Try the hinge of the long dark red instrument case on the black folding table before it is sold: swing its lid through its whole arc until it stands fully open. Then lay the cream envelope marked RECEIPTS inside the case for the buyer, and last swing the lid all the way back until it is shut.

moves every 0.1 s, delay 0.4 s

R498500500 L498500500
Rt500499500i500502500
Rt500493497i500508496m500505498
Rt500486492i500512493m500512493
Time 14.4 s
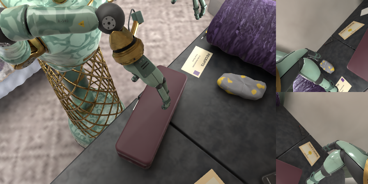C562 R507626317500600500574500433081t513490603i518589604m503590605e433587331 L538637398499600500425500566081t513510603i518411604m503411605e519624459

Rt499483489i500518488m500514491
Rt500486489i500516489m500514490
Rt499491492i500512490m500510492
Ri500505495m500508494
Rt500498498i500504495
Rt501499499i500502497m500502498
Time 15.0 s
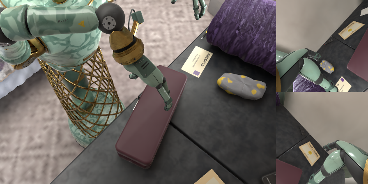C562 R507626317500600500575500433081t512475595i518601599m503601598e433587331 L538637398499600500425500566081t513510603i518411604m503411605e519624459

Lt506497501i500497499m500499500
Lt531478501i501492497m500492499
Lt549452489i503479488m500481496
Lt544430472i504473481m500470487
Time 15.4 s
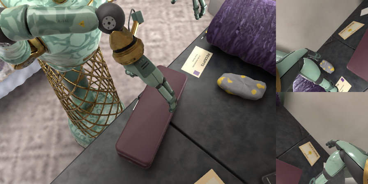C562 R507626317500600500575500433081t512469589i518609591m503611591e433587331 L538637398499600500425500566081t513510603i518411604m503411605e519624459

Lt512423460i504476481m500471483
Lt488442467i502485486m500483489
Lt484470483i501496496m500490491
Lt489490496i500501501m500496497
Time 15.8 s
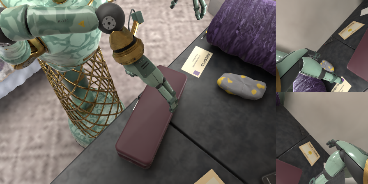C562 R507626317500600500575500433081t513469589i518610590m503611591e433587331 L538637398499600500425500566073t551483601i519398598m503398603e519624459

Li499518511m500507505
Lt501502501i498537511m501530513
Lt500502502i498545503m501548509
Lt502502502i498534495m501546499
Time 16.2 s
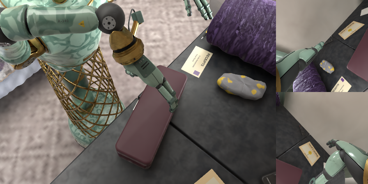C562 R507626317500600500575500433081t513469589i518610590m503611591e433587331 L538637398499600500425500566027t553417564i522381583m503374588e519624459

Lt502503502
Lt502502501i500506497
Lm500504498
Li500501499
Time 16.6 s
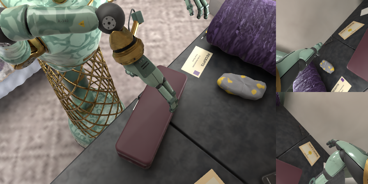C562 R507626317500600500575500433081t513469589i518610590m503611591e433587331 L538637398499600500425500566000t552417565i520415595m504401600e519624459

R498503500 L498502500
R498510500e503510500 L498509500e500509500
R498518500e503519500 L499517500e500518499
R498522500e503523500 L499521500e501522499
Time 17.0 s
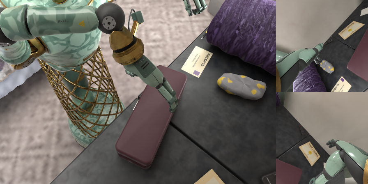C562 R507626317500600500575500433081t513469589i518610590m503611591e433587331 L538637398499600500425500566000t554419567i520432589m504429594e519624459

R498520500e503522500 L499520500e501520499
R498514500e503518500 L498514500e500515499
Re503510500
hold
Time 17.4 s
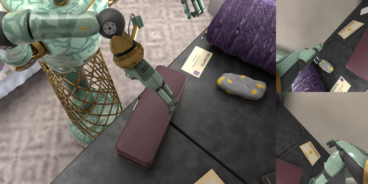C562 R507632317500600500575500433081t513469589i518610590m503611591e433593331 L538642398499600500425500566000t554420567i519433588m504430594e519631459

L498500500
hold
hold
R498504502503502500500t500503503i500495504m500495504
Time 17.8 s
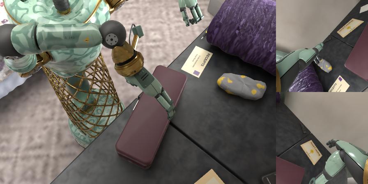C562 R507636317500600500574500433081t513469589i518610590m503611591e433598331 L538647398499600500425500566000t554420567i519433588m504430594e519635459

R497507504507504500500t500504504
R497510507510506500500t500504504i500495504m500495504
R496513509512508501500t500503503i500497503m500496503
R496515510514509501500t500502502
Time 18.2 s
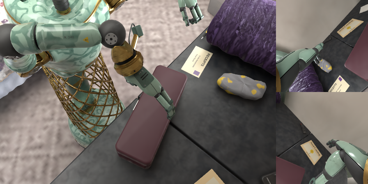C562 R507637317500600501574501433081t513469589i518610590m503610591e433598331 L538647398499600500425500566000t554420567i519433588m504430594e519635459

R496516510516509501500t500502501
R496516510516509501500t500500499i500497501
R495516511516510502500t500505502i500495502m500497501
R496516511516510502500t500501500i500500499m500501500
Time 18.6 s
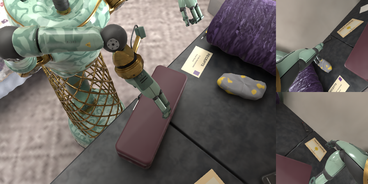C562 R506641320500599514568510428081t513473593i518604595m503605595e433599330 L538647398499600500425500566000t554420567i519433588m504430594e519635459

R496516511516509502500t500501501i500502499m500501500
R496515511515509502500
R496515510515510502500t500499500
R496515511516510502500
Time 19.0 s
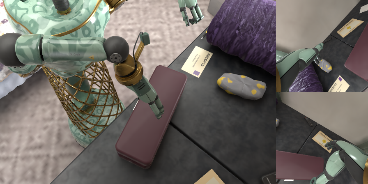C562 R505648326502592540555533423081t513476595i518600597m503602597e434601326 L538647397499600500425500566000t554420567i519433588m504430594e519635459

R497514511516509502500
R497515511515509503500
R496515511515510503500
R496514511516510503500
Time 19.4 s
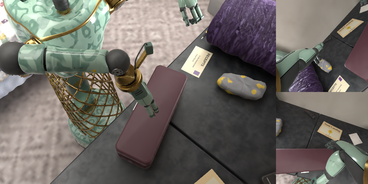C562 R504655332506580560543552426081t513476595i518603595m503604597e434604322 L538647398499600500425500566000t554420567i519433588m504430594e519635459

R497513511516509503500e502513487
R497513511515509503500e502514487
R496513510515509503500
R496513511515510503500
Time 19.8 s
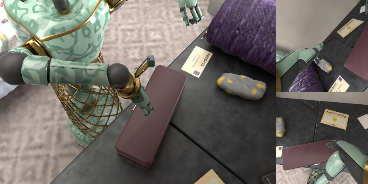C562 R504660336512566574531568434081t513475595i518603595m503604597e435606319 L538647398499600500425500566000t554420567i519433588m504430594e519635459

R497513511515510504500
R496513511515509504500
R496512511515509503500
R496512511515510504500
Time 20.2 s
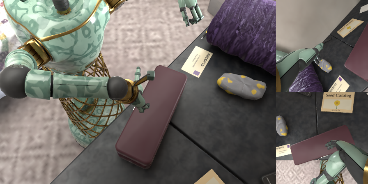C562 R503666342522545586518585451081t513475595i518603595m503604597e434612313 L538647397499600500425500566000t554420567i519433588m504430594e519635459

R496512511515510504500
R496511511515509504500
R495511511515509504500
R495511511515510504500
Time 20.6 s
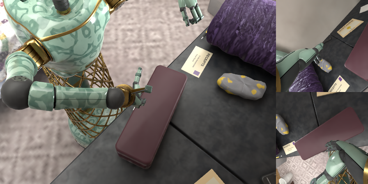C562 R503670347532528591508594468081t513475595i518603595m503604597e434616310 L538647398499600500425500566000t554420567i519433588m504430594e519635459

R495511511515510505500
R495511511515510505500
R495511511514510505500
R494511510514510505500
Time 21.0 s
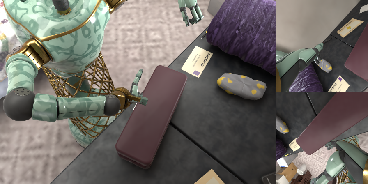C562 R502675352544510589498600490081t513475595i518603595m503604597e433623305 L538647398499600500425500566000t554420567i519433588m504430594e519635459

R494511510514511504500
R494512510514511505500
R495513509514511505500 L498500499
R495513509513511505500 L500504496
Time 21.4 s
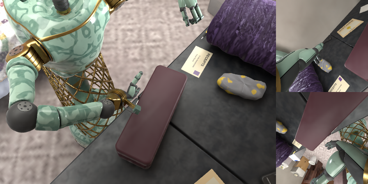C562 R501680357559492580490598517081t513475595i518603595m503604597e431633301 L538647398499600500425500566000t554420567i519433588m504430594e519635459

R495514509513512505500 L502509492499499499500
R496515508513512505500 L503512489498499499500
R496515507512512505500 L503515486498499499500
R497516506512513506500 L504517484498499499500
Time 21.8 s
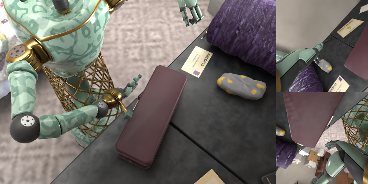C562 R500684360571482568488592537081t513475595i518603595m503604597e429643299 L538647397499600500425500566000t554420567i519433588m504430594e519635459

R497516507512513506500 L505519483498499499500
R497517506512513505500 L505522481497498499500
R497517506512513505500 L504524480497498499500
R496517505511513506500 L504525480497498499500
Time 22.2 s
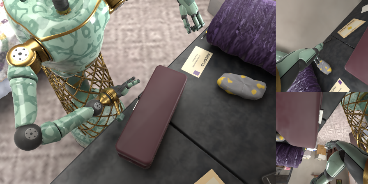C562 R499690363584477549490582556081t513475595i518603595m503604597e425658299 L540653393500600498424502565000t554420567i519433588m504430594e520635458

R496516505511513507500 L503526480496498499500
R496516505511514507500 L502527481496498498500
R497516505511514506500 L502527482496498498500
R496516504511514506500 L501527482496498499500
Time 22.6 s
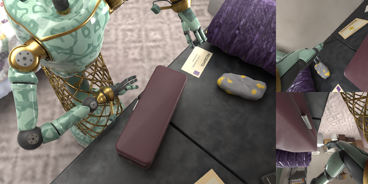C562 R499699365594478524497568573081t513475595i518603595m503604597e416680307 L543664383502600494422505563000t554420567i519433588m504430594e523635454

R496515504510513507500 L499528483497497499500
R497515503510513507500e489516527 L498528483497497498500
R497515503510514507500e490515529 L498528484496498498500
R498516502510514507500 L497529485496498499500
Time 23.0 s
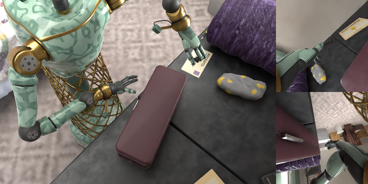C562 R498706366599485501508556583081t513475595i518603595m503604597e408692319 L545676375504599489421510560000t554420567i519433588m504430594e526635449

R498516502510514507500 L496529486496498499500
R499516501510514507500 L495527488497497499500
R500516501510513507500 L494525490497498499500e506514484
R500516500510513507500 L493522491497498499500e505516487
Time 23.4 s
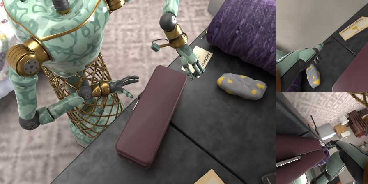C562 R497713367598498479520544587081t513475595i518603595m503604597e402699332 L545689367507599484419514556000t554420567i519433588m504430594e530637441

R501515499509512506500 L494520493497498499500e503514486
R501512499507509505500 L494517494498499499500
R500508500505507504500 L495513495498499499500
R499504500 L497507497
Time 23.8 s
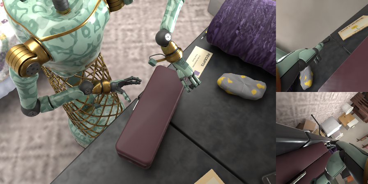C562 R497720367592511462533535588081t513475595i518603595m503604597e400702343 L543699362508598481417517553000t554420567i519433588m504430594e532641435

L498502500
hold
hold
hold
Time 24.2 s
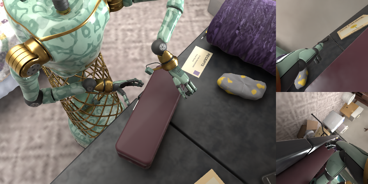C562 R498726366583523450544528586081t513475595i518603595m503604597e400703353 L541707359510597477416521550000t554420567i519433588m504430594e533647429

hold
hold
R498500500 L498499500
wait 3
R504501496 L498510499
R510502493 L497520499
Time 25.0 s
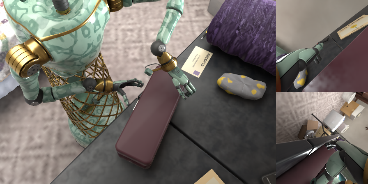C562 R497726366583523450544528586081t513475595i518603595m503604597e400703353 L541707359510597477416521550000t554420567i519433588m504430594e533647429

R511502493 L497522499
R509501495 L497519500
R506499497 L495512502
R504499498 L493506504
R505499497 L492502503
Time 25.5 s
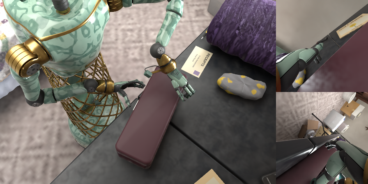C562 R500726364583523450544528586081t513475595i518603595m503604597e403703351 L540713359510597477416520550000t554420567i519433588m504430594e533650427

R505499497 L493500503
R506499496 L494500502
R506499496 L494500502
R506499496m499498502 L494500502i500505499
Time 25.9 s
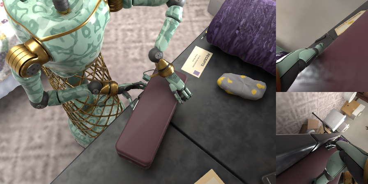C562 R503726363583523450543528586081t513475595i518603595m503604596e405704350 L539718360510597477416521550000t554420567i519433588m504430594e533652426

R507499496m498496503 L494500502i500508499m500501499
R507497497496502501500 Li500510498
R506496497493503503500m497494504 Li500512498m500504499
R505495497492503503500m497493504 Li500514497m500505499
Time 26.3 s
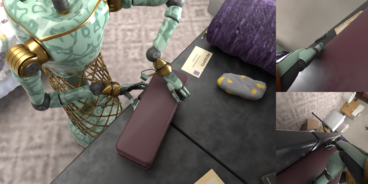C562 R505726362584524451542528586081t513475595i518603595m505607594e408704347 L537718360510597477416521550000t554420567i519426589m504428594e533652426

R505494498491503503500t496501501m497492505 Li500515496m500506499
R505494499490503503500t493501500m497490505 Li500517496m500507498
R506493498489503503500t491502501i500498501m500495502 L493501502i500517496
R506492498490502503500t489504502i500496502 Li500518495m500507498
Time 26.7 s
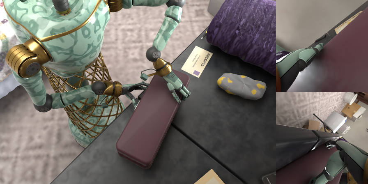C562 R507726362583524451540534585081t517475595i518603595m505608594e410704347 L537718360510597477416521550000t554420567i519424589m504426594e533652427

R506492497490502503500t489507504i500494503m502494503 Li500518495
R507493497490501503500t488510505i500493503m501493504 Li500519494
R507494497491499503500t490512506i500492503m500491504 Lm500506499
R508494496492499503500t491513506 Li500519494
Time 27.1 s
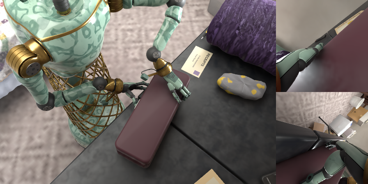C562 R507724363582523448539545581081t525477596i518602596m502609593e412704349 L538718361510597477416521549000t554420567i519426589m504427593e533652427

R509495496492499503500m500492504 Li500519494
R509495496492499503500t491514506i499493503 Li500520493m500504500
R510494496493498503500t490514506i499493503m500492504
R510495496493498503500 Li500521493
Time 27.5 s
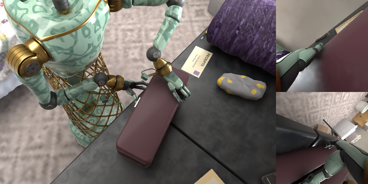C562 R507723363582522447535554576081t524477596i518599597m504608592e415704349 L538717361510597477415521549000t554419567i519428588m504430593e533652427

R498501500501501499500m500493504 L498499500500500500500i500522492
Lm500503500
Rt491511504m499494504 L495499500m500499500
R504498497m500494504 Lm500497501
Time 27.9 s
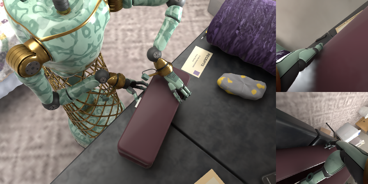C562 R507722364582522448531561574081t526479596i519598598m504607593e417704349 L538718361510597477415520549000t554419567i519428588m504430593e533652427

Li499512494m500496500
Rt493498500i499501500 Li499511495
R503498496500499498500t494491497i499504498m499497503 Li499510496
R502498495502498498500t495488495i499506497m499498502 Li499509496
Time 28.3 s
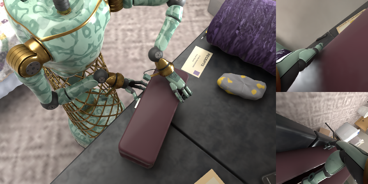C562 R506722364582523447532559575081t522487600i518593600m504604594e415704349 L540717361510597477414520547000t554419567i520437587m504433593e533652427

R502498494503498498500t496487495i500506497 L500499499i499508497
R501498494503497497500t496489495i500505498m498498502 L507496497i499507498
R501498495504497497500t497491496 L512492499i499505498
R499498495504497497500i500502499 L513488503i499503499
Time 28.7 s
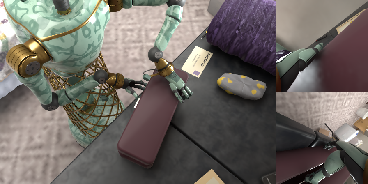C562 R506722365584523451529557577081t517491602i518595599m505604595e415704346 L539717360510597477415520548000t554419567i520438586m504429593e533652426

R499496497505497497500t497494497m499498501 L514483513i500500501
R499493498507497498500 L514478523i500491503
R500489500509497499500i500501500 L516476531500502498500i501490503
R500484501511497499500t498496498i500502500 L519477536500504496500i501490502
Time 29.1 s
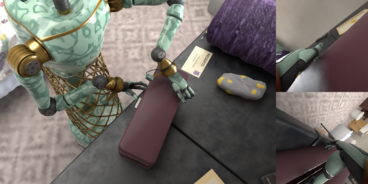C562 R506722363587524457526553581081t515482599i518601597m505605596e415703342 L543716360510597478415520549000t554419567i519443585m504429593e533650427

R500480501513497498500t498496497i500501499 L521483540499507494500
R500479500514497498500t497496497 L524490541499510492500
R501480500513497498500t497496497 L523497543499511492500i500499500
R501480500513497499500t496497498 L519505545500511492500
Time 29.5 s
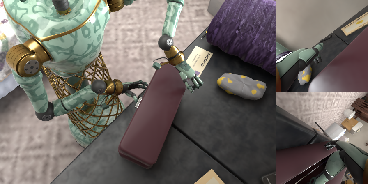C562 R507719363590526465523541588081t515478597i518602596m504603597e415701335 L551706371511597477417522551000t554419567i519436587m504429593e528645446

R503479499513499499500 L512512545500509492500
R507477498513502499500 L504519545500507494500
R511474496513504499500t497499499 L499523545500506495500
R514472494512505501500t497499499 L497525544500505495500
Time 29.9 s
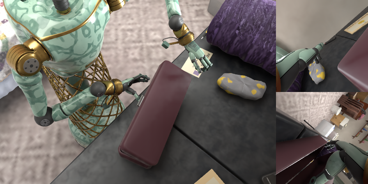C562 R507710363592531475519521596081t514475595i518603595m504603597e416699329 L561703390517595473428531562000t554419567i520432588m504429593e515651466

R519471492511506503500 L496525540500505496500
R523471490511507504500t497500500 L496523536500505497500
R526472488511505504500 L497519530500504498500
R528474486511502504500t498501500e533479486 L497514523500503498500e501506499
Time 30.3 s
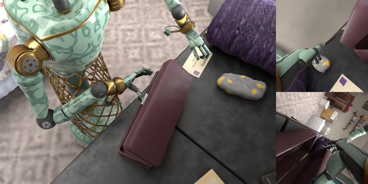C562 R511701363592534479522503598081t513474594i518603595m504603597e419698328 L563710407522593470437537568000t554419567i520432588m504429593e507652471

R529478485512500504500t499501500e531470477 L498507513
R530482484512499504500e528466477 L498502504
R528487485511499503500t502501501e523471486
R524491487509499502500
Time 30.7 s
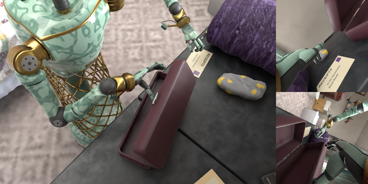C562 R523687358587545478531486594081t511474594i518603595m504603597e436692326 L563721425525591468444540572000t554419567i520432588m504429593e506652472

R521494489507499502500
R518496490506499502500
R507495495504499500500e508488497
R492494502e497494492
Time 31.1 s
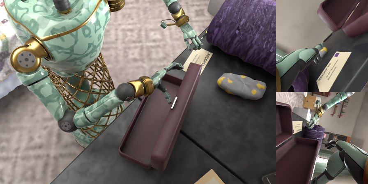C562 R535681352584552487531473591081t511475594i518603595m504603597e444682319 L562723427525591468445541573000t554419567i520432588m504429593e505653472

R483493506501500500500e493499493
R482493507
R487496505500500500500
hold
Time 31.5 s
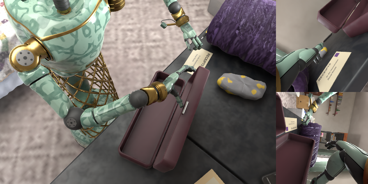C562 R542679348583555493530465589081t512475595i518603595m504603597e448675317 L562723427525591468445541573000t554419567i520432588m504429593e505653472

R498500501
hold
hold
hold
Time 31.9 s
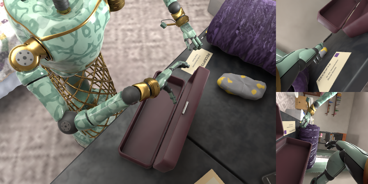C562 R536676351583555493530465589081t512475595i518603595m504603597e445676316 L562722427525591468445541573000t554419567i520432588m504429593e506653472

hold
R498499501
L498499500
hold
R498500500
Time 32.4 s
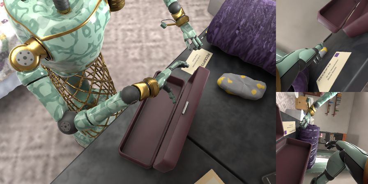C562 R536676351583555494530465589081t512475595i518603595m504603597e445676316 L562723427525591468445541573000t554419567i520432588m504429593e506653472

hold
Lt501501501i500499501
Lt511513506i500493504m500497501
Lt515541521i499478507m500488502
Lt499572530i498467504m500474502
Lt465590523i498466497m500470498
Lt447574508m500472496
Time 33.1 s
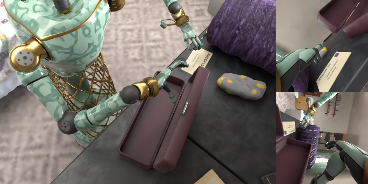C562 R536676351583555494530465589081t512475595i518603595m504603597e445676316 L562723427525591468445541573000t555420567i520432588m504429593e505653472

Lt455548493i500489495m500483495
Lt477523489
Lt491511493
Lt499505496
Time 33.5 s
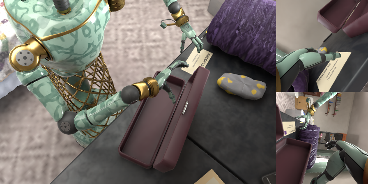C562 R536676351583555494530465589081t512475595i518603595m504603597e445676316 L562723427525591468445541573081t549497600i518396593m504402595e505653472

Lt501502498
Lt498500499i500501501m500500501
L498503500500499499500t497495503i500505504m500504504
L498511500500498499500
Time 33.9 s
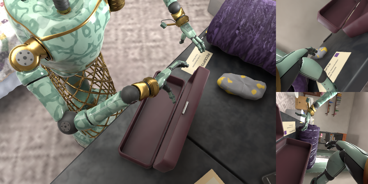C562 R536676351583555494530465589081t512475595i518603595m504603597e445676316 L562723427525591468445541573081t515530591i518390589m504390591e505653472

L498518500499496499500t499496504i500505504m500505504
L498523501499495499500i500504504m500505504
L497523502500496500500i500504503m500505503
L497520501500497500500t500499501
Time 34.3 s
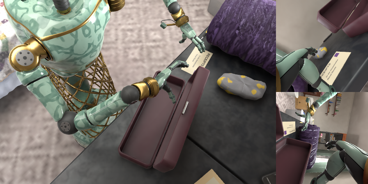C562 R536676351583555494530465589081t512475595i518603595m504603597e445676316 L562724427526591468444541572081t513529591i518392591m504391593e506654472

L497516499t500498501i500502501
L497512499500499500500t500498501m499500500
L498510499500499500500t500494503i500505503m500503501
L499510499t500498501i500499500m500499500
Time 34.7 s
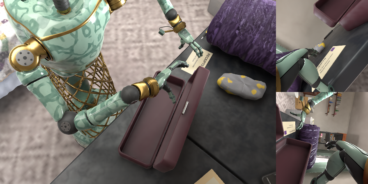C562 R536676351583555494530465589081t512475595i518603595m504603597e445676316 L562734427529591469440542568081t513526594i518397596m504397597e506663470

L497508501500501500500t500494503i500504502m500502501
L493503506499503499500t500501500i500498499m500499500
L488501512498504499500
L484502517498506498500
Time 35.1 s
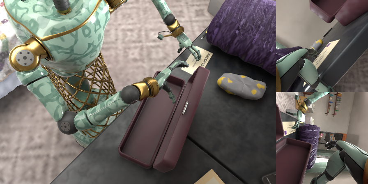C562 R536676351583555494530465589081t512475595i518603595m504603597e445676316 L562739427529590469439543567081t513524596i518399597m503399598e505667468

L482502519498507498500
L481502520498507498500
L483501518498507498500
L486501514498506499500
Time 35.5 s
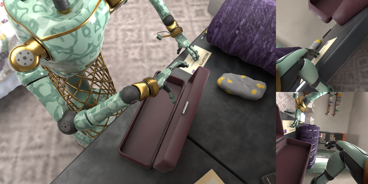C562 R536676351583555494530465589081t512475595i518603595m504603597e445676316 L559742430529589465443545569081t513522597i518398597m503398597e504670468

L490497509i500502501m501502502
L494491505500501500500
L498485501m500502501
L499481500i500499500m500500499
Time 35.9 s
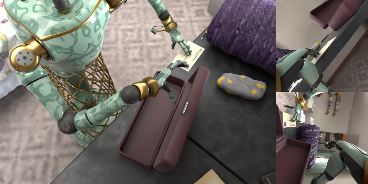C562 R536676351583555494530465589081t512475595i518603595m504603597e445676316 L553742438528587460451549572081t513523597i518398596m503397597e502671468

L498483499i500499500
L498490499
hold
hold
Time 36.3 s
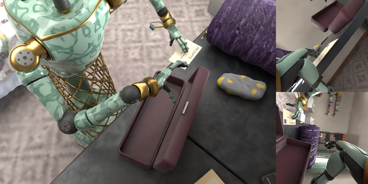C562 R536676351583555494530465589081t512475595i518603595m504603597e445676316 L550739440527587458454550573081t513523596i518399597m504399599e502668470

hold
Lt503501501i500506504m500508505
L498499499t503494504i500509505m500510505
Lt500485507i500510505m500510505
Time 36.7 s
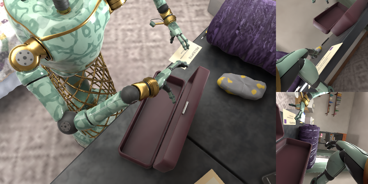C562 R536676351583555494530465589081t512475595i518603595m504603597e445676316 L550735440527587458454550573081t513523597i518398597m504398598e504662471

Lt497485506i500512505m500512504
Lt497489504i500511504m500510503
Lt498493502
hold
Lt500495500
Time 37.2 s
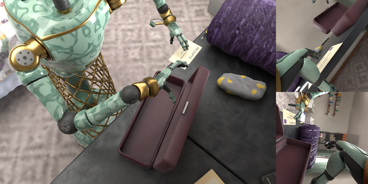C562 R536676351583555494530465589081t512475595i518603595m504603597e445676316 L550735440527587458454550573081t514515601i518407602m504408603e504662471

Lt501494500
hold
hold
hold
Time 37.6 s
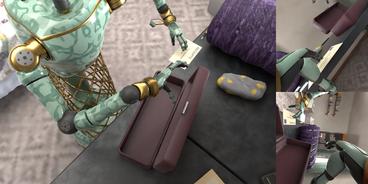C562 R536676351583555494530465589081t512475595i518603595m504603597e445676316 L550735440527587458454550573077t512506604i518416605m504417605e504662471

R491500494500501500500 L498499499497499498500t500496500i500504500m500504500
R482500488500503500500 L498499498495498495500t500494500m500505500
R474499481500505500500 L498498497492496493500i500504500
R469499476500506500500e471500483 L497498496490495492500t500495500i500504500m500505500
R464500473500507500500e464496481 L497499495489494491500t500495500i500504500m500505500
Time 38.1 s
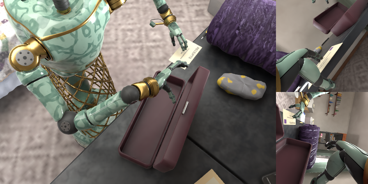C562 R536676351583555493530465589081t512475595i518603595m504603597e444677315 L550735440528586458454551573070t513500604i518417606m504417605e503664471

R461501471500507500500e458492481 L497499495488494490500t500495500i500504500m500505500
R461500469500507500500e455488483 L497499495487494489500t500495500i500504500m500505500
R461500469500508500500e453484486 L498500495488493490500t500496500i500504500m500505500
R461500469500508500500e451478489 L498501496489494491500t500496500i500504500m500505500
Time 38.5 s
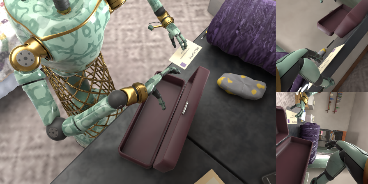C562 R524676341582556487537465586081t512475595i518603595m504603597e430677308 L550735439539576449456564562058t513494604i518423606m504423605e497672470

R460501470500507500500e450472494 L499501496491496492500t500497500i500504500m500505500
R460500469500507500500e451467499 L502501495494497495500t500497500i500504500m500505500
R462500470500508500500 L504501494497498498500t500497500i500504500m499505500
R467500474500507500500 L502501496499499499500t500497500i500504500m499505500
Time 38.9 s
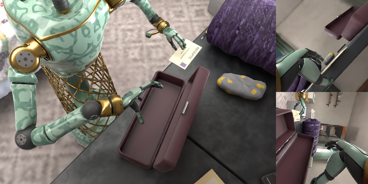C562 R507676328580555478547465581081t512475595i518603595m504603597e409670301 L550734436555559441462581545048t513488604i517428606m504429605e493683464

R473501479500505500500 Lt500497500i500505500m500505500
R477500481500505500500 Lt500497500i500505500m500505500
R480500484500504500500 Lt500496500i500506500m500505500
R485500489500503500500 Li500506500m500505500
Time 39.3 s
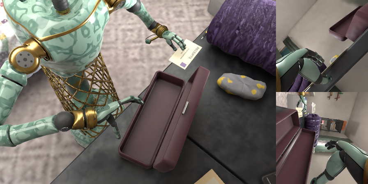C562 R490676315577555469555465576081t512475595i518603595m504603597e389656303 L551734434561550439466587536039t513485604i517432606m503435605e493688460

R489501492 Lt500496500i500506500m500506500
R490501493499501500500 Lt500496500i500506500m500506500
R490500492499502500500 Lt500496500i500506500m500506500
R489500492500502500500 Lt500496500i500506500m500506500
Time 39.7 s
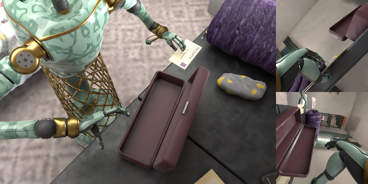C562 R481676307575556464560465572081t512475595i518603595m504603597e381650307 L551734434562550439466587536029t513481604i517438606m503441605e493688460

R489500493500502500500 Lt500496500i500506500m500506500
R487500491500502500500 Lt500496500i500506500m500506500
R484500489500503499500 Lt500495500i500506500m500506500
R488500492 Lt500495500i500507500m500506500
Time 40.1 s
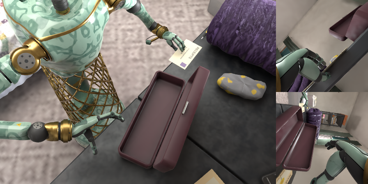C562 R477676304574556462562466570081t512475595i518603595m504603597e378646309 L551734434562550439466587536018t513477605i517445606m503448606e493688460

R494500497 Lt500495500i500507500
L500500500t500495500m500502499
Lt500493498i500507498m500504498
Lt501482492i499512494m501508495
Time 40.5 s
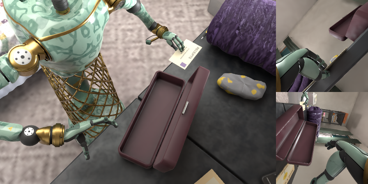C562 R472676299573555459564465568081t512475595i518603595m504603597e374647312 L551734434562550439466587536007t513473605i517452606m503455606e493688460

Lt503473486i498518490m501511494
Lt503473486i498520489m501512494
Lm501512494
hold
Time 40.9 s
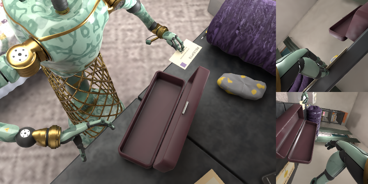C562 R471676299573555459565465568081t512475595i518603595m504603597e374647312 L551734434562550439466587536001t513470605i518457606m503456606e493688460

hold
hold
R500500501
L500499502
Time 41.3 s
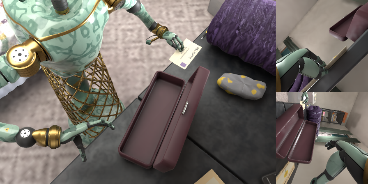C562 R471676299573555459565465568081t512475595i518603595m504603597e374647312 L551734433562549439466587536000t513467604i518458605m503458605e493688460

L499491502
L499482500
L498476495500499501500
L497473487501498502500
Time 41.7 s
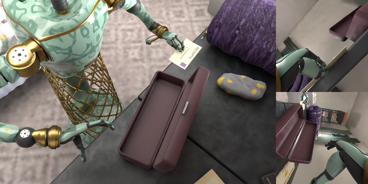C562 R471676299573555459565465568081t512475595i518603595m504603597e374647312 L551734433562549439467587536000t513467604i517458605m501458605e493688460

L497471478502497503500e490472520
L497471473502498503500e483482514
L497475477502498502500e478494508
L498481484e481501503
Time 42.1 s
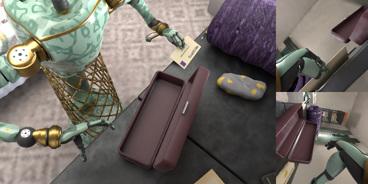C562 R471676299573555459564465568081t512475595i518603595m504603597e374647312 L551726432562551440465586536000t513466603i517459605m502460605e490676471

R499500501
L499497499500500500500
L500500500
hold
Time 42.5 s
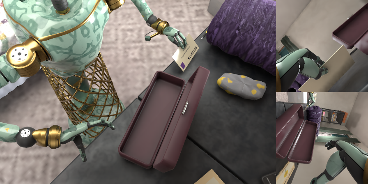C562 R471676299573555459565465568081t512475595i518603595m504603597e374647312 L550715422562556445459583538000t513466603i517458605m502460605e482672475

hold
hold
Lt502476487m503510493
hold
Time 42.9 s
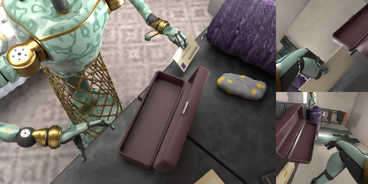C562 R471676299573555459565465568081t512475595i518603595m504603597e374647312 L550713421562556445459583538000t513466603i517458605m502460605e482672475

L500500501
hold
hold
hold
R499497501 L499497501
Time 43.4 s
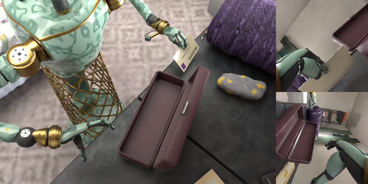C562 R471676299573555459565465568081t512475595i518603595m504603597e374647312 L550713421562556445459583538000t513466603i517458605m502459605e482672475

R499490501e500491500 L499491501e500491500
R499483501e500482500 L499483500e500483499
R499476500e500477500 L499477500e500478500
R499474500e500477500 L499474501e499477501
R499477501e500478500 L499476501e499478501
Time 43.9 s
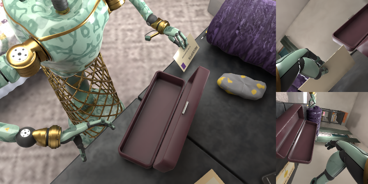C562 R471675299573555459565465568081t512475595i518603595m504603597e374645313 L551712421562556445459583538000t513465603i517458605m503459605e482670475

R500479501e500480500 L499480500e500480500
R500480500e500481500 L500481500e501481500
R499481500e500481500 L500481500e500482500
R499485501e500483500 L499484501e500484499
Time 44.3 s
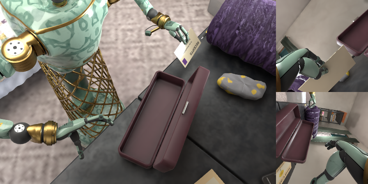C562 R471665299573555459565465568081t512475595i518603595m504603597e374635313 L551702421562556445459583538000t513465603i517458605m503459605e481660475

R499491501e501486499 L499491501e502488497
hold
Lt502477488i498520489m502511493
hold
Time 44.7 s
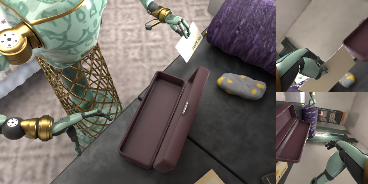C562 R471657299573555459565465568081t512475595i518603595m504603597e374627313 L551694421562556445459583538000t513465603i517458605m503459605e481652475

hold
hold
Le495504499
Le488510496
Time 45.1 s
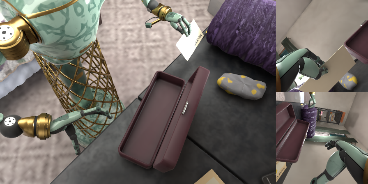C562 R471655299573555459565465568081t512475595i518603595m504603597e374625312 L551692421562556445459583538000t513465603i517458605m503459605e482651474

Le485513494
Le485514493
Le486514492
hold
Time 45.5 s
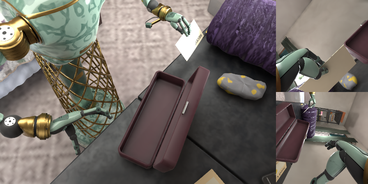C562 R471655299573555459565465568081t512475595i518603595m504603597e374626312 L551692421562556445459583538000t513466603i518458605m503459605e481651474

L500498499502500502500e496500499
L500497496505501505500
L500496493508501508500
L501495491510502510500
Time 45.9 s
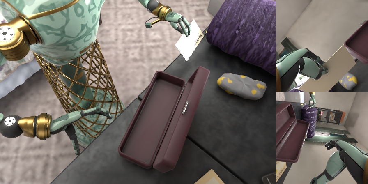C562 R471655299573555459565465568081t512475595i518603595m504603597e374626313 L551692421562556445459583538000t513466603i518458605m503459605e474658471

L501494490511502511500
L501494489511502512500
L501493489512502513500
L501494488512501513500
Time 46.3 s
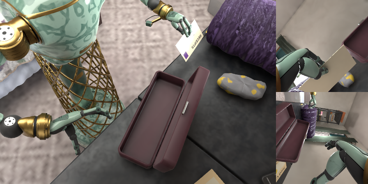C562 R471655299573555459565465568081t512475595i518603595m504603597e374626312 L551691419557564449454577544000t513466603i518458605m503459605e474655473

L501495486512500513500
L501496484512499513500
L499499478511497513500
L498502473510495513500
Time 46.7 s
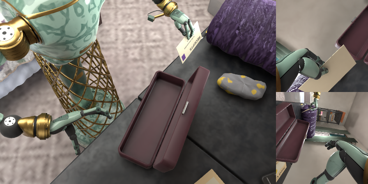C562 R471655299573555459565465568081t512475595i518603595m504603597e374626312 L551689415542581460443558558000t513466603i518458605m503459605e482645477

L495504467508492512500
L491505462507490510500
L488505464504491504500e560458452
L484504466500493500500e552459443
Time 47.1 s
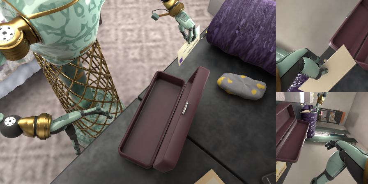C562 R471655299573555459565465568081t512475595i518603595m504603597e374626313 L551688407524594476432534565000t513466603i518458605m503459605e496637476

L476505462495495497500
L470506459492497494500
L469506458490498493500
L469507459490498493500
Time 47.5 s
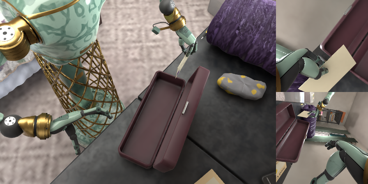C562 R471655299573555459565465568081t512475595i518603595m504603597e374626313 L548691392514598489421518558000t513466603i518458605m503459605e519628461

L474511464492498493500
L481516470493498494500
L490522480495499496500
L499528490t501478489i498521488
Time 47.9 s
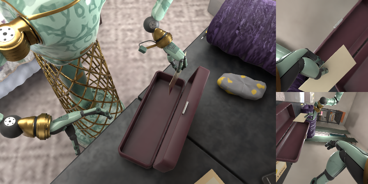C562 R471655299573555459565465568081t512475595i518603595m504603597e374626313 L537693374523595480420530552000t513466603i518458605m503459605e532625433

L505529495e493520494
L507528498
L502522501500500500500
L495515503
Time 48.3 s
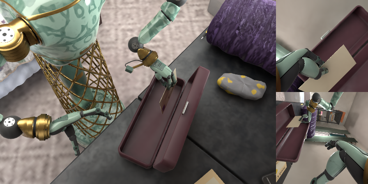C562 R471655298573555459565465568081t512475595i518603595m504603597e374626313 L529702359532590471422542546000t513466603i518458605m503459605e530640411

L491510505
L489508506
L488507507
L488508507
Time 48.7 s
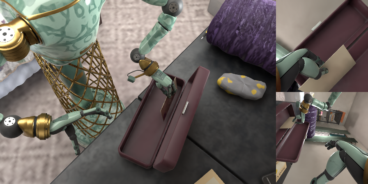C562 R471655299573555459565465568081t512475595i518603595m504603597e374625313 L530713359532590471422542546000t513466603i517458605m503459605e527647409

L492507505
L497504503
hold
hold
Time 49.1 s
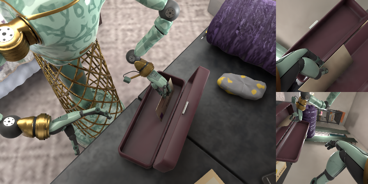C562 R471655299573555459564465568081t512475595i518603595m504603597e374625313 L526715360532590471422542546000t513466603i517458605m503459605e526649409

Lt501477489i498519490m501510494
Lt500488496i499509496m501505498
Lt500501500i500499500m500499500
Lt500501500i500498500m500498500
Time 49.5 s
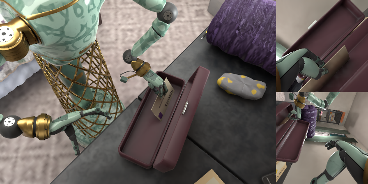C562 R471655299573555459564465568081t512475595i518603595m504603597e374626313 L523717361532590471422542546000t513467603i517459605m503459604e525651408

Lt500502500i501497500m500497500
Lt500503500i500496500m499496500
Lt500509500i500489500m499488500
Lt500514500i500484500m500487500
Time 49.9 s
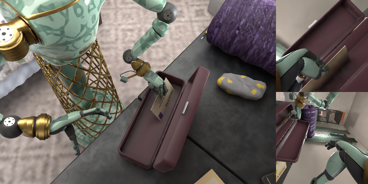C562 R471655299573555459564465568081t512475595i518603595m504603597e374626313 L523717361532590471422542546000t513469604i517458605m504458605e525651408

Lt500510500m500488500
Lm500491500
hold
hold
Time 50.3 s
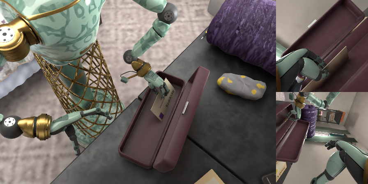C562 R471655299573555459565465568081t512475595i518603595m504603597e374625313 L524717361532590471422542546016t513476604i517448605m503448605e525651408

hold
hold
hold
hold
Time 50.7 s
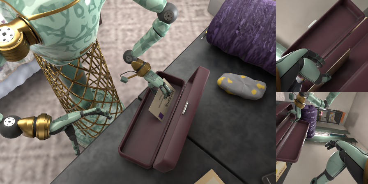C562 R471655299573555459564465568081t512475595i518603595m504603597e374625313 L524717361532590471422542546030t513482604i517440605m503439605e525651408

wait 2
L499499502
L497496503
L496493503
L495490503
L494487504
L494482504
L494478504
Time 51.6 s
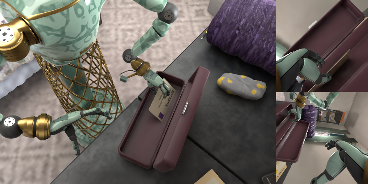C562 R471655299573555459564465568081t512475595i518603595m504603597e374625313 L523716362532590472422542546030t513482604i517440605m503439605e525651408

L494475504
L496474503
L498476502
L499480502e504491504
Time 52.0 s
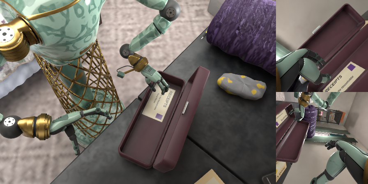C562 R471655299573555459564465568081t512475595i518603595m504603597e374625313 L520708363532590471422542546030t513482604i517440605m503439605e527647409

L499487502
L500495501
hold
hold
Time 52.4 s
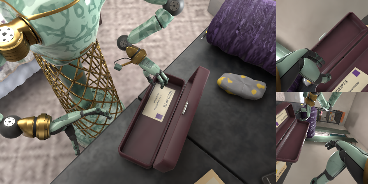C562 R471655299573555459564465568081t512475595i518603595m504603597e374626313 L519697364532591472422542546030t513482604i517440605m503439605e529642410

hold
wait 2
L500501502
hold
L500500502
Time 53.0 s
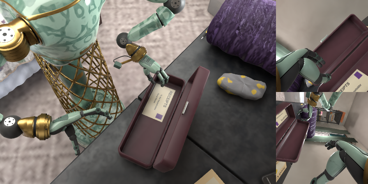C562 R471655299573555459564465568081t512475595i518603595m504603597e374626313 L519696364532590472422542546030t513482604i517440605m503439605e530641410

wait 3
Le499510512
Le498520525
Le496521526
Le493521524
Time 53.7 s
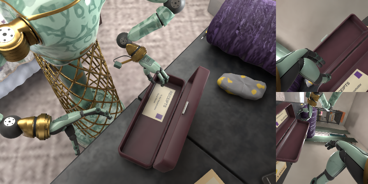C562 R471655299573555459564465568081t512475595i518603595m504603597e374626313 L519696364532590472422542546030t513482604i517440605m503439605e530641410

L500500501e491521523
Le489520521
L500500501499500500500e488519519
L500500501e486518518
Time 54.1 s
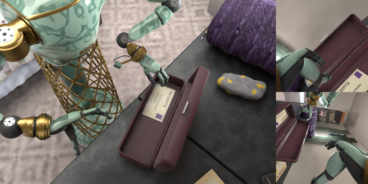C562 R471655299573555459564465568081t512475595i518603595m504603597e374626313 L519696364532591472422542546030t513482604i517440605m503439605e528650421

Le485518517
Le483518516
Le481517515
Le480516513
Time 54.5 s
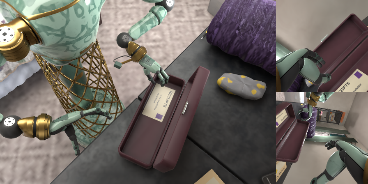C562 R471655299573555459564465568081t512475595i518603595m504603597e374626313 L519696364532591472421542546030t513482604i517440605m503439605e524657428

L501498498t500508500i500492500m500492500e483514506
L503492491501498500500t500516500i500484500m500484500e491511492
L505486482502497500500t500516500i500484500m500484500
L508480473503496501500t500511500
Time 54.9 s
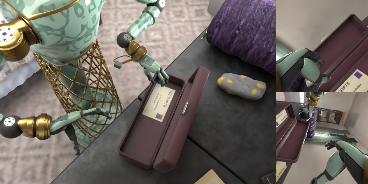C562 R471655299573555459564465568081t512475595i518603595m504603597e374626313 L519696364531591472421542546030t513482604i517440605m503439605e517664435

L510475466504495501500
L510471462504495501500
L514472462504495501500
L523479464503496501500
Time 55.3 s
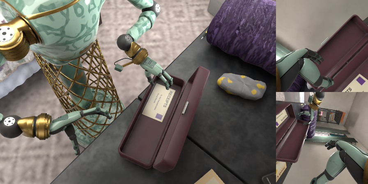C562 R471655299573555459565465568081t512475595i518603595m504603597e374626313 L521690356532592476419539544061t513497604i517424605m503424605e513670427

L531488469502497501500
L536499477e504488485
L533510485e501495494
L523521492e499501499
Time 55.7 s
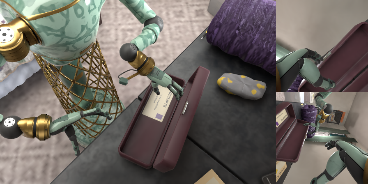C562 R471655298573555459565465568081t512475595i518603595m504603597e374625313 L527680341532594484416535540064t513499604i517423605m503422605e514666409

L511526498e496506502
L500526503499500499500
L489519507499500498500
L479505511498500496500
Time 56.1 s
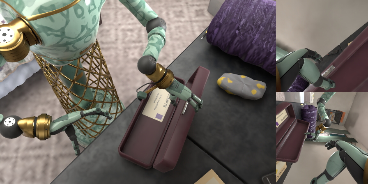C562 R471655299573555459565465568081t512475595i518603595m504603597e374625313 L540681331531594487414533539064t513499604i517423605m503422605e516661401

L472495515497500496500m501501500
L469493516497500495500e491511506
L468495516498500494500i500503501e486514505
L467499516498500495500e486513504
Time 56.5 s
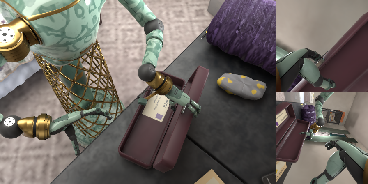C562 R471655298573555459565465568081t512475595i518603595m504603597e373625313 L537690333534593485416537539066t513499604i517420605m503422605e513665404

L470502515497500494500i501502501m500501501e487510504
L476505512496500492500
L481507509496499490500i500500499
L485507507496499489500i500500499
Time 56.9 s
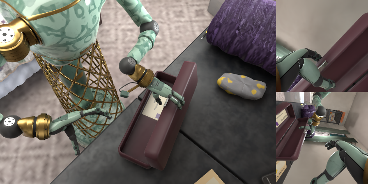C562 R471655299573555459564465568081t512475595i518603595m504603597e373626313 L524688339541589481419545537065t513499604i517422605m504422605e508670407

L487507506495500489500m500500499
L487509507495500490500i500499500e487509505
L486512508495500490500e483511506
L484516508495500489500e480511506
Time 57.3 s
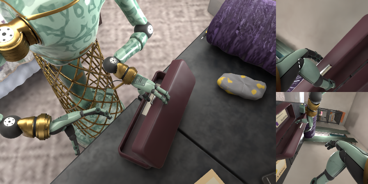C562 R471655299573555459564465568081t512475595i518603595m504603597e374625313 L515690343554581476427559533064t513499604i518423605m504423606e504674409

L483519509495500489500e477510506
L483522509495500490500e476509504
L485525508495500490500e477506499
L487527507495500490500e478504494
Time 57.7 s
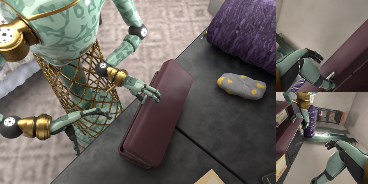C562 R471655299573555459564465568081t512475595i518603595m504603597e374626313 L509695345567568470438573528065t513500604i518422605m504423605e497678412

L490525506496500491500t500498501e478502491
L493522504498500494500
L495519504
L496516503501500502500
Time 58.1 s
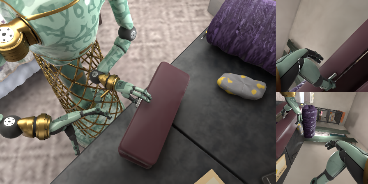C562 R471655299573555459564465568081t512475595i518603595m504603597e374626313 L503705348577554465451584522065t513500604i518422605m504423605e487681412

L498513503501500503500t500500499
L499511502501500502500
L501511501t500501500i500503501
L502510501t500501500i500506501m499506501
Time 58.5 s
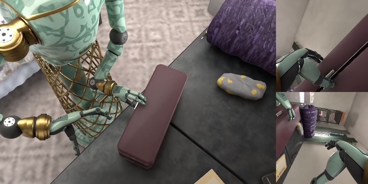C562 R471655299573555459564465568081t512475595i518603595m504603597e374626313 L500714349579549464455587521064t513498605i518422605m504422605e480681409

L502509501i500508501m500508501
Li499511502m500510502
Li499513502m500513501
Li499515502m500516501
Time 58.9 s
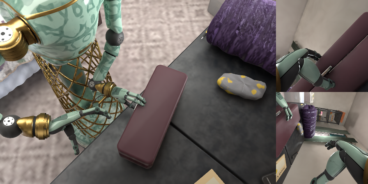C562 R470655299573555459564465568081t512475595i518603595m504603597e374626312 L499716349579549464455587520071t513499605i518415604m504415604e477681407

Li500517502m500517501
L504503500i500519502m500519501
L504496501i500520502m500520501
L503489502i500520502m500520500
L498487503i499517501m500517499
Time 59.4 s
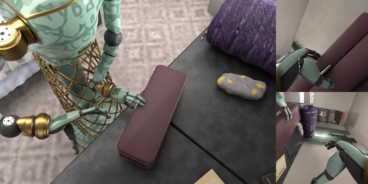C562 R470655299573555459564465568081t512475595i518603595m504603597e374626312 L499717349579549464455587520072t513499604i518414604m503414604e476681406

L491486508501499502500e503503512
L484484515501499503500i500505499m500505499e496504519
L480480521502500505500i500494500m500494500e494504528
L481474527503500508500i500488500m500488501e492503537
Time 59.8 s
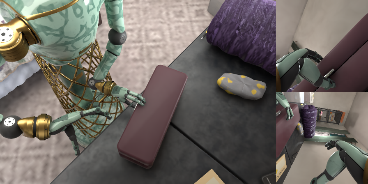C562 R471655298573555459564465568081t512475595i518603595m504603597e374626312 L499713349578551464454586521059t513499604i518428606m503428606e480681409

L485469529504500509500i500488500m500488501e488501540
L488469529504500509500e484497538
L489473526504500507500e484495530
L491479520503499505500e488496519
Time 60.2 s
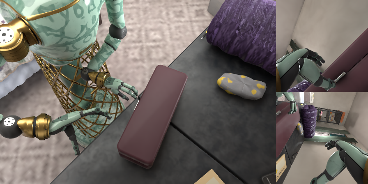C562 R471655299573555459564465568081t512475595i518603595m504603597e374626313 L492706356575557466448582524054t513499604i517432606m503432605e479683418

L494486514502499504500
L497493507
hold
hold
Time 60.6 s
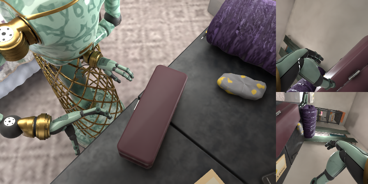C562 R471655299573555459564465568081t512475595i518603595m504603597e374626312 L485693368566569470437572529064t513499604i517423606m503423606e472682436

hold
L500500502
hold
hold
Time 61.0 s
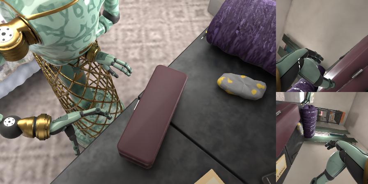C562 R471655298573555459564465568081t512475595i518603595m504603597e374626312 L485691370565571471436571529064t513499604i517423606m503423606e472681437

hold
hold
hold
hold
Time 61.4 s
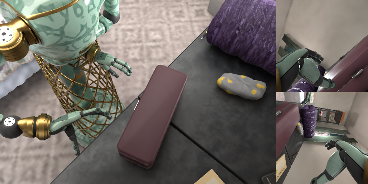C562 R471655299573555459564465568081t512475595i518603595m504603597e374626312 L485691370565570471436571529064t513499604i517423606m503423606e472681437

hold
hold
hold
hold
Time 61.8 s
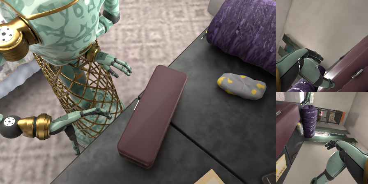C562 R471655299573555459564465568081t512475595i518603595m504603597e374626312 L485691370565570471436571529064t513499604i517423606m503423606e472681437

done
